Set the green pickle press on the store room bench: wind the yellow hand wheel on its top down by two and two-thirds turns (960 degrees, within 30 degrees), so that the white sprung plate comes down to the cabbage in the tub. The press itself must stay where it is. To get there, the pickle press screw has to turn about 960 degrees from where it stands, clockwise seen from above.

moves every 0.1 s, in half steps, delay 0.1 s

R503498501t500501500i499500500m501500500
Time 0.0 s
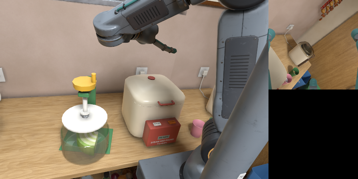C529 R533525416573507568567469432142t500418647i571541647m429541647e552486346

R496500498487498494500t500512500i490494500m510494500
R488500491469494483500
R475502482443488471500t500510499i491495499m509495499
R463504473422480458500t500507499i491495499m509495499
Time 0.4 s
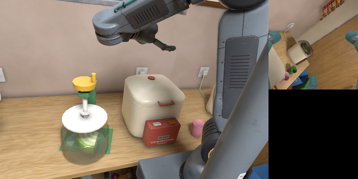C529 R532525415572510569566460436125t500429647i561535647m439535647e552486345

R457504470408474450500t500506500i490495500m510495500
R453504467400466445500t500505500i490494500m510494500
R453504467399462443500t500506500i495497500m505497500
R453504467399456443500t500507500i496497500m504497500
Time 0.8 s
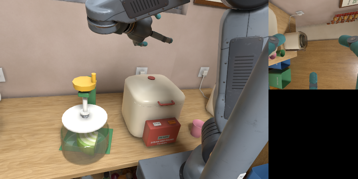C529 R526526411568523570559426468106t500436647i551530647m449530647e553485343

R453506467402450444500t500503500i499499500m501499500
R451506468405444445500t500505500i487492499m513492499
R451506468407438445500t500503500i499500500m501500500
R452506470410434446500t500504500i496498500m504498500
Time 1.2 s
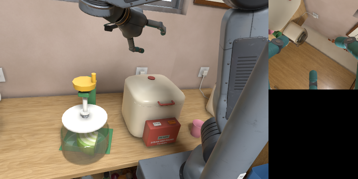C529 R516528405559544568529410533087t500444646i543524646m457524646e554485342

R452506470411430448500t500501500i505503500m495503500
R452508470414426449500
R452508470418422448500
R453508472421416449500
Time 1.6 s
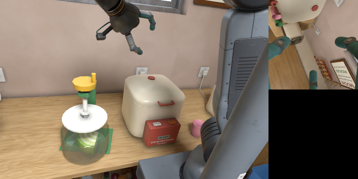C529 R508530400549560563485434574092t500445646i546527646m454527646e554485341

R453508472425412451500
R454510474426410453500
R453510475430406456500
R453512475432402456500
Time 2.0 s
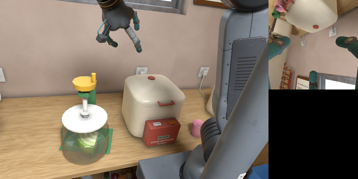C529 R500532396538574556437477574093t500445646i547527646m453527646e553485341

R453512475436398459500
R453512475440396461500
R451514476442394465500
R451514476444392468500
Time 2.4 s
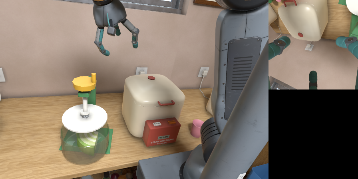C529 R492534391528584546406514532093t500445646i547527646m453527646e551486342

R451516476448388470500
R450516478450386474500
R451518480454384476500
R449520481456384480500
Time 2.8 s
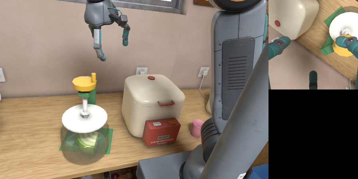C529 R484537387518592534410530468093t500445646i547527646m453527646e548487344

R450524483458382483500
R450524483460380487500
R451528487462378490500
R450530490464378494500
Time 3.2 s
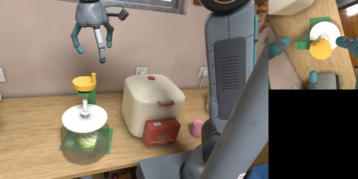C529 R476541384511597523444525421093t500445646i547527646m453527646e544488346

R453532495468382498500
R458532499470392501500
R466528501477408504500
R474526504481426504500
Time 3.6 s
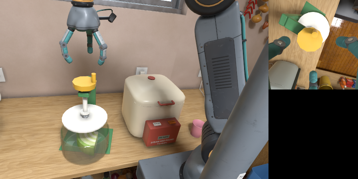C529 R468547383503600507510507401093t500445646i547527646m453527646e539490349

R484518505487448505500
hold
hold
hold
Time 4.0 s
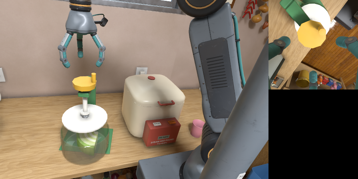C529 R465550383500600501536500407093t500445646i547527646m453527646e537492352

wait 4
R503496501
R505496501
hold
hold
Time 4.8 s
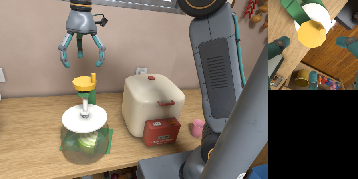C529 R465550383500600500538500407093t500445646i547527646m453527646e537492352

hold
R501500502
R504514507
R504532511
R505552513
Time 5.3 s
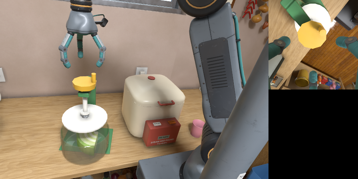C529 R465551384500600500538500407093t500445646i547527646m453527646e537492352

R504566511
R505576509
R506578506500500500500t500502500i498499500m502499500
R505568504t500501500i499500500m501500500
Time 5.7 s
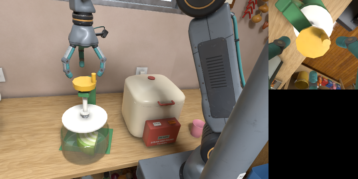C529 R465561385500600500538500407093t500445646i547527646m453527646e537492353

R504556502t500501500i499499500m501499500
R501538502t500505500i494497500m506497500
R503524501i496497500m504497500
R502514499t500502500i497498500m503498500
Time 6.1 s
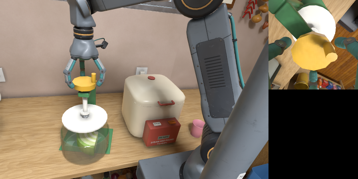C529 R465570386500600500538500407085t500449647i543525646m457525646e536493354

R502508499t500512499i485491498m516491498
Rt500524495i471483492m530483492
Rt500533491i461478484m539478484
Rt500531491
Rt500529492i464479486m535480486
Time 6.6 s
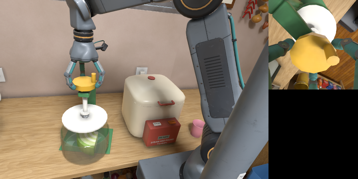C529 R465571385500600500538500407075t500454646i539523646m461522646e536493354

Rt500527493i466481487m533481487
Rt500525493i467481488m532482488
R503500501500504500500t500524494i469482489m531482489
R503502501500528500500i469482490m530483490
R503502501500560500500t500523495
R504504502500598500500i469484490m529482490
R502504503500628500500
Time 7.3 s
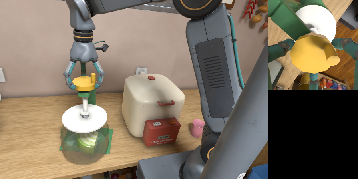C529 R465571385500600500532500405075t500454646i540522646m462523646e536493354

R502504503500648500500
R504502502500658500500
R505502504500660500500
R505502504500662500500
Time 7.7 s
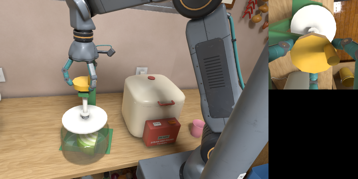C529 R465571386500600500458500409075t500454646i540523646m461523646e536493354

R505504504500662500500
R505504504500662500500
R506504503500662500500
R506502503500662500500
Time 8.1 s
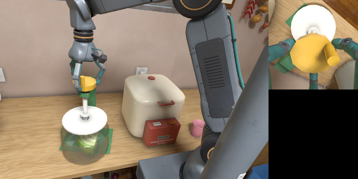C529 R465571386500600500404500472075t500454646i540523646m462523646e536493354

R506502503500662500500
R506502503500662500500
R505504501500662500500
R507504500500664500500
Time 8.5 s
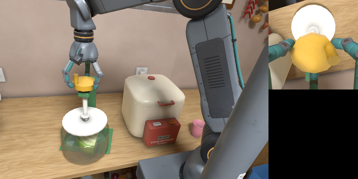C529 R465571386500600500416500554075t500454646i540523646m462524646e536493354

R507502500500664500500
R506502499500662500500i468485491m527481491
R504502500500662500500
R504502500500662500500
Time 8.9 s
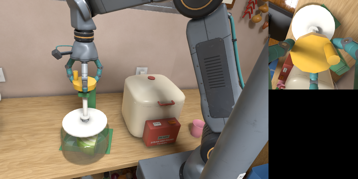C529 R466571386500600500487500599075t500454646i541522646m462523646e536493354

R504504500500662500500i467485490
R504504500500662500500
R504502500500662500500
R504502500500664500500
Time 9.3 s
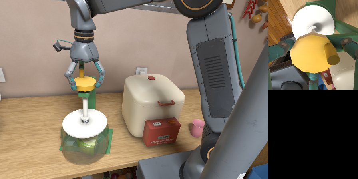C529 R466571386500600500558500582075t500454646i541522646m462523646e536493354

R503502501500664500500
R503504501500658500500
R503504501500638500500
R503502501500610500500t500518497i475489494m521486494
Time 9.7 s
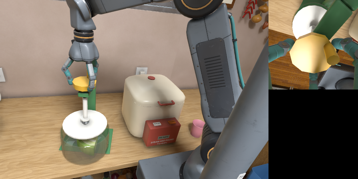C529 R465571385500600500600500499075t500454646i540522646m462523646e536493354

R504502502500572500500t500506499i491496499m508495499
R504500502500532500500t500499500i501500500m499501500
R505500504500486500500t500497500i503502500m498501500
R504500502500446500500t500496500i504503500m496502500
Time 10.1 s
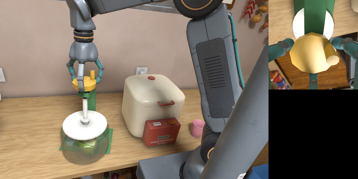C529 R465571385500600500589500454078t500452646i541522646m460523646e536493354

R504498502500404500500t500496500i504503500m495503500
R503498501500374500500
R503498501500356500500t500499500i501501500m498501500
R503498501500348500500
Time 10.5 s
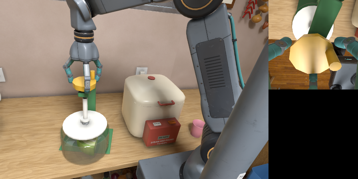C529 R466572386500600500600500493088t500448646i545525646m455526646e536493354

R503498501500344500500
R503498501500342500500
R503498501500342500500
R503498501500342500500
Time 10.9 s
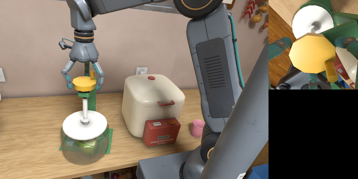C529 R466572386500600500573500569089t500448646i545526646m455526646e536493354

R503498501500342500500
R503498501500342500500
R503498501500342500500
R503498501500344500500
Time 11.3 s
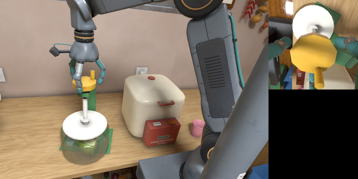C529 R466572386500600500497500600089t500448646i545526646m455526646e536493354

R501498502500344500500
R501498502500342500500
R503498501500342500500
R503498501500342500500
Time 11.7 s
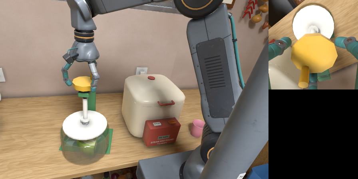C529 R466571386500600500423500564089t500448646i545526646m455526646e536493354

R503498501500342500500
R503498501500342500500
R503498501500342500500
R502498499500342500500
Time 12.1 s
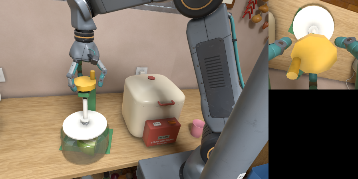C529 R466571386500600500401500484089t500448646i545526646m455526646e536493354

R502498499500342500500
R502498499500342500500
R503498501501344502500
R501498502501346502500
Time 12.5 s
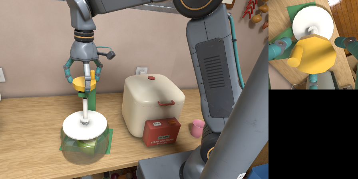C529 R466571386500600500438500422089t500448646i545526646m455526646e536493354

R503498501501366502500
R503498501500392500500t500506500i495498500m505497500
R503500501500428500500t500510500
R503498501500458500500t500505500i495498500
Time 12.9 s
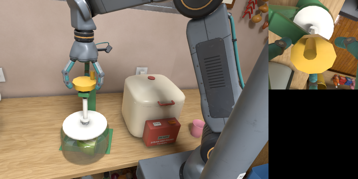C529 R466571386500600500518500402086t500449646i544525646m456526646e536493354

Rt500499500i496497500m500500501
Ri496497500
Rt500506499i494496499m508496499
Rt500519497i479487495m523487495
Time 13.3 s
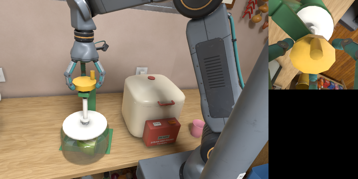C529 R466571386500600500536500407080t500452646i540523646m457524647e536493354

Rt500530492i466480487m536480487
Rt500533490i462478483m539478484
R503498501500504500500t500529491i465480485m536479486
R502500499500528500500t500527493i468481488m534480488
R502500499500558500500t500525494i469482489m532481489
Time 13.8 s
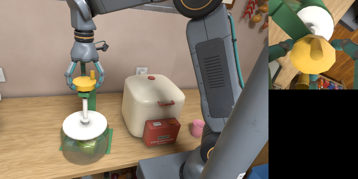C529 R466572386500600500536500407075t500455646i538522646m460524646e536493354

R502502499500598500500t500524494i470484490m530481490
R503502501500626500500i470485490m529481490
R503500501500646500500t500523495i471485491m528482491
R501500502500656500500
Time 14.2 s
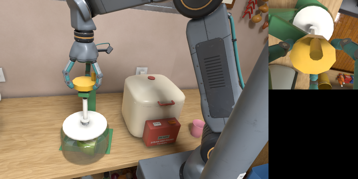C529 R466572386500600500495500400075t500455646i539522646m460524646e536493354

R501500502500660500500
R501502502500660500500t500522495i472486491m527482491
R501502502500660500500
R501502502500660500500
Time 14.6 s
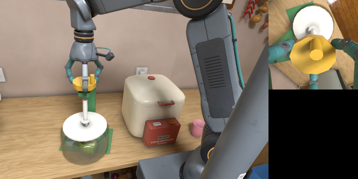C529 R466572385500600500423500437075t500455646i539522646m460524646e536493354

R502500503500660500500i470486491m526481492
R502500503500660500500
R502500503500660500500
R502502503500660500500
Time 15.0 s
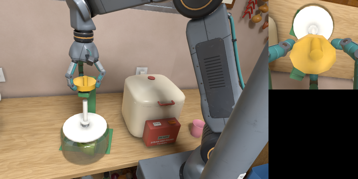C529 R465572385500600500401500516075t500455646i539522646m460524646e536493354

R503502505500660500500
R503500505500660500500
R505500504500662500500
R505500504500662500500
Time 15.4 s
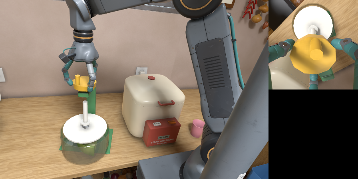C529 R465572385500600500447500585075t500455646i539522646m460524646e536493354

R505502504500660500500
R506502503500660500500i469487490
R506502503500660500500
R506500503500660500500
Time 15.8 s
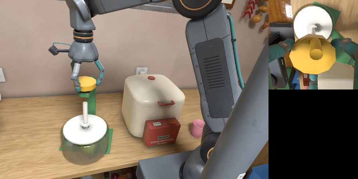C529 R465572386500600500530500595075t500455646i539522646m460524646e536493354

R505500501500662500500
R505500501500662500500
R505502501500660500500
R504502500500656500500
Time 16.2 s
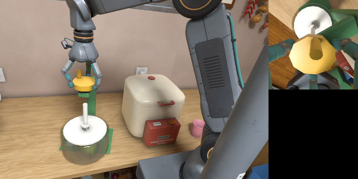C529 R465572386500600500587500549075t500454646i539522646m460523646e536493354

R504500500500636500500t500524494m527481491
R504500500500610500500t500518497i477490494m521486495
R504498500500570500500t500506499i492496499m507495499
R504498500500532500500t500499500i501500500m499500500
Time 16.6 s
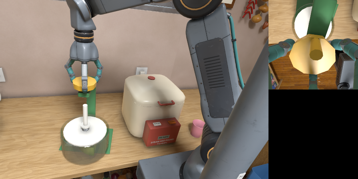C529 R465572386500600500594500466075t500454646i538522646m460523646e536493354

R502498499500484500500t500497500i503502500m498501500
R503498501500444500500t500496500i503503500m496502500
R503498501500402500500t500495500i505504500m496503500
R503498501500374500500m498502500
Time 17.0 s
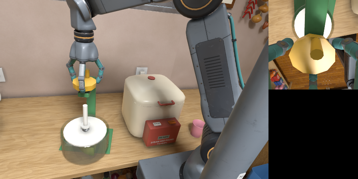C529 R466572386500600500593500463082t500451646i541524646m457525646e536493354

R503498501500356500500t500499500
R503498501500348500500i501500500
R503498501500344500500
R503498501500342500500
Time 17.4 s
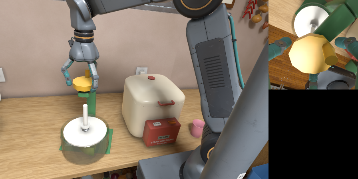C529 R466572386500600500595500533089t500448646i545526646m455527646e536493354

R503498501500342500500
R502498499500342500500
R502498499500342500500
R502498499500342500500
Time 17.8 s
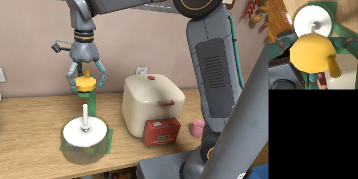C529 R466572386500600500548500588089t500448646i545526646m455527646e536493354

R501498502500342500500
R501498502500342500500
R503498501500344500500
R503498501500344500500
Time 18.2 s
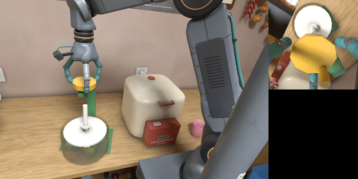C529 R465572386500600500456499590089t500448646i545526646m455527646e536493354

R503498501500342500500
R503498501500342500500
R503498501500342500500
R503498501500342500500
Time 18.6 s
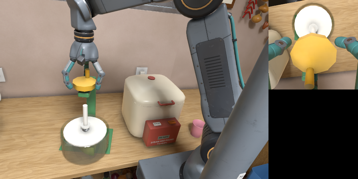C529 R465571386499600500404499526089t500448646i545526646m455527646e536493354

R503498501500342500500
R503498501502342499500
R503498501502342499500
R503498501500342500500
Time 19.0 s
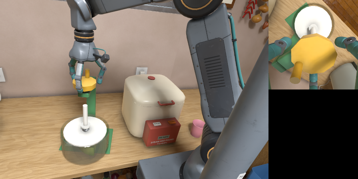C529 R466571386500600500416500445089t500448646i545526646m455527646e536493354

R503498501500342500500
R503498501500348500500
R501498502500366500500
R503498501500392500500t500506500i495498500m505496500
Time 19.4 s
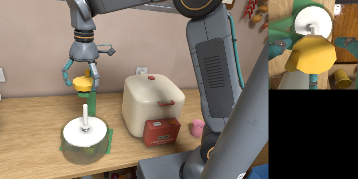C529 R466571386500600500475500403089t500448646i545526646m455527646e536493354

R503498501500428500500t500510500m509494500
R503498501500458500500t500505500i495498500m504497500
Rt500499500i496497500m500501500
Rt500499500i496497500
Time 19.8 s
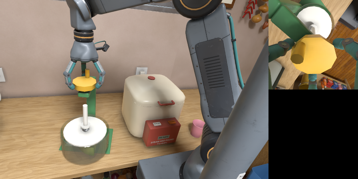C529 R465571386500600500533500406079t500454647i541524646m457522647e536493354

Rt500512498i487492498m516493497
Rt500525494i472483491m531483491
Rt500534489i462477483m541477483
Rt500531490i463478484m539478484
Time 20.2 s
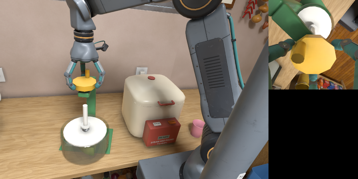C529 R466572386500600500536500407075t500455646i538523646m459523646e536493354

R503498501501504502500t500528492i467480487m535479487
R503498501501528502500t500526493i469481488m533480488
R503500501500558500500t500525494i470482489m532481489
R503500501500598500500t500524494i471483490m530481490
R503500501500628500500
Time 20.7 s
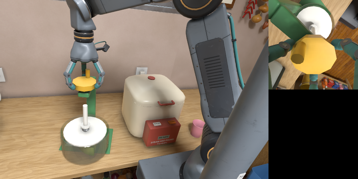C529 R466572386500600500525500403075t500455646i539522646m460524646e536493354

R503500501500648500500i471484491m529481491
R503500501500656500500
R503500501500660500500
R503500501500660500500t500523495m528480491
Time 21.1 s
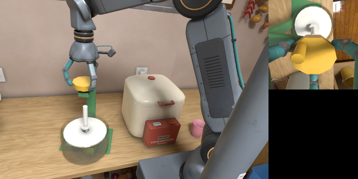C529 R466572386500600500455500411075t500455646i539523646m460524646e536493354

R503500501500662500500
R503500501500662500500
R504500502500662500500
R504500502500660500500
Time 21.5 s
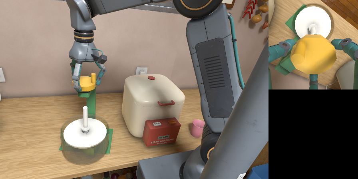C529 R466572385500600500403500475075t500455646i539523646m460524646e536493354

R504500502500660500500
R504500502500662500500i471485491m527480491
R504500502500662500500
R504500502500662500500i471486491
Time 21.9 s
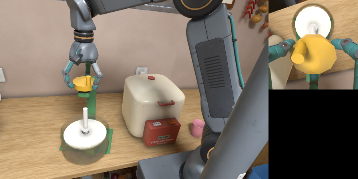C529 R465572385499600500418500557075t500455646i539522646m460524646e536493354

R504500502499662498500
R504500502499662498500
R505500501500662500500i470486490m526480491
R505500501500662500500
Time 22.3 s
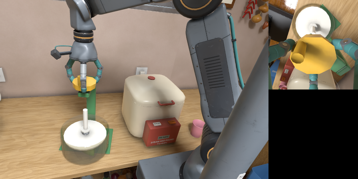C529 R465572386500600500490500600075t500455646i539522646m460524646e536493354

R505500501500662500500
R504500500499662498500
R504500500499662498500
R504500500500662500500
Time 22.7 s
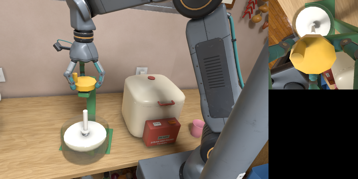C529 R465572386500600500569500572075t500454646i539522646m460523646e536493354

R504500500500660500500
R504500500500656500500
R504500500500638500500
R504500500500610500500
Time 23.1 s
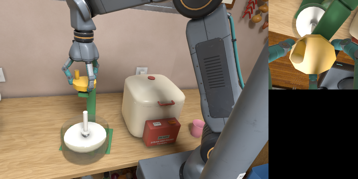C529 R465572386500600500600500495075t500454646i538522646m459523646e536493354

R503500501500572500500
hold
hold
R502500499
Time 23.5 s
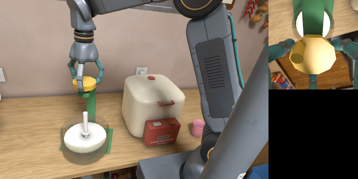C529 R466572386500600500587500451075t500455646i538523646m459523646e536493354

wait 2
Rt500518496i478489494m521485494
Rt500506499i492496499m508495499
Rt500499500i501500500m499500500
Rt500497500i502502500m497501500
Rt500496500i504503500m496502500
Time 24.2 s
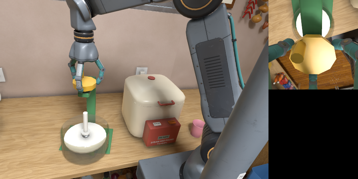C529 R466572386500600500585500448079t500453646i540523646m458524646e536493354

R503498501t500492500i508505500m493504500
Rt500494500i507503500m496503500
Rt500497500i504502500
Ri501500500
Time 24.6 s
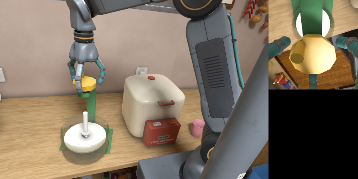C529 R466572386500600500585500448093t500445646i547527646m452527646e536493354

R503496501500498500500
R503490501500494500500t500495500i504502500m496503500
R503480501501492502500
R504468500503488505500t500495500i504502500
R503448498506484510500t500485500i513507500m488507500
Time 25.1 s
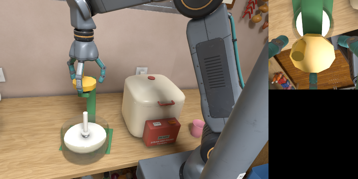C529 R466570386500600501587501450101t500441646i550529646m449529646e536493354

R507430496510478513500t500479501i521512501m481511501
R513404495513470518500t500484501i517510500m483510500
R523386491518464522500t500493500
R542378485520458526500t500495499
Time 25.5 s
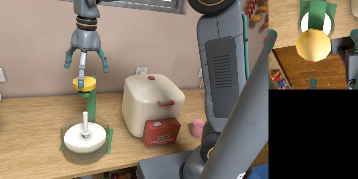C529 R466559385492600505592509462142t500421647i570541647m430540647e542490351

R558382477520458526500t500497499
R572402472519460524500
R577426469517464520500
R569450471512472516500
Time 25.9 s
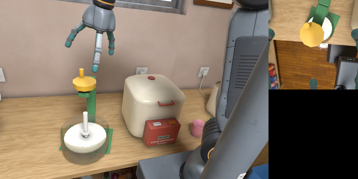C529 R474542382477596512596525484142t500417646i571541647m429541646e558484343

R557468475510478513500
R537482485
hold
hold
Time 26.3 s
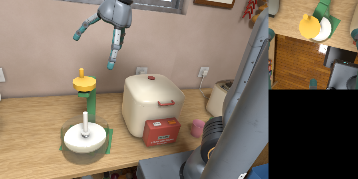C529 R482537378469594514595532497142t500417646i571541647m429541646e573483337

hold
hold
hold
hold
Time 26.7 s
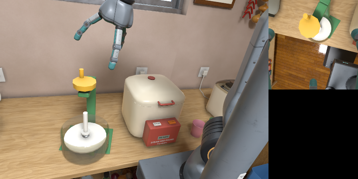C529 R483536378468594514595532498142t500417646i571541647m429541646e574483336

hold
R501500502
hold
hold
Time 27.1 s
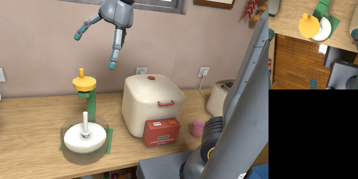C529 R483537378469594514595532497142t500417646i571541647m429541646e574483336

R501498502
done
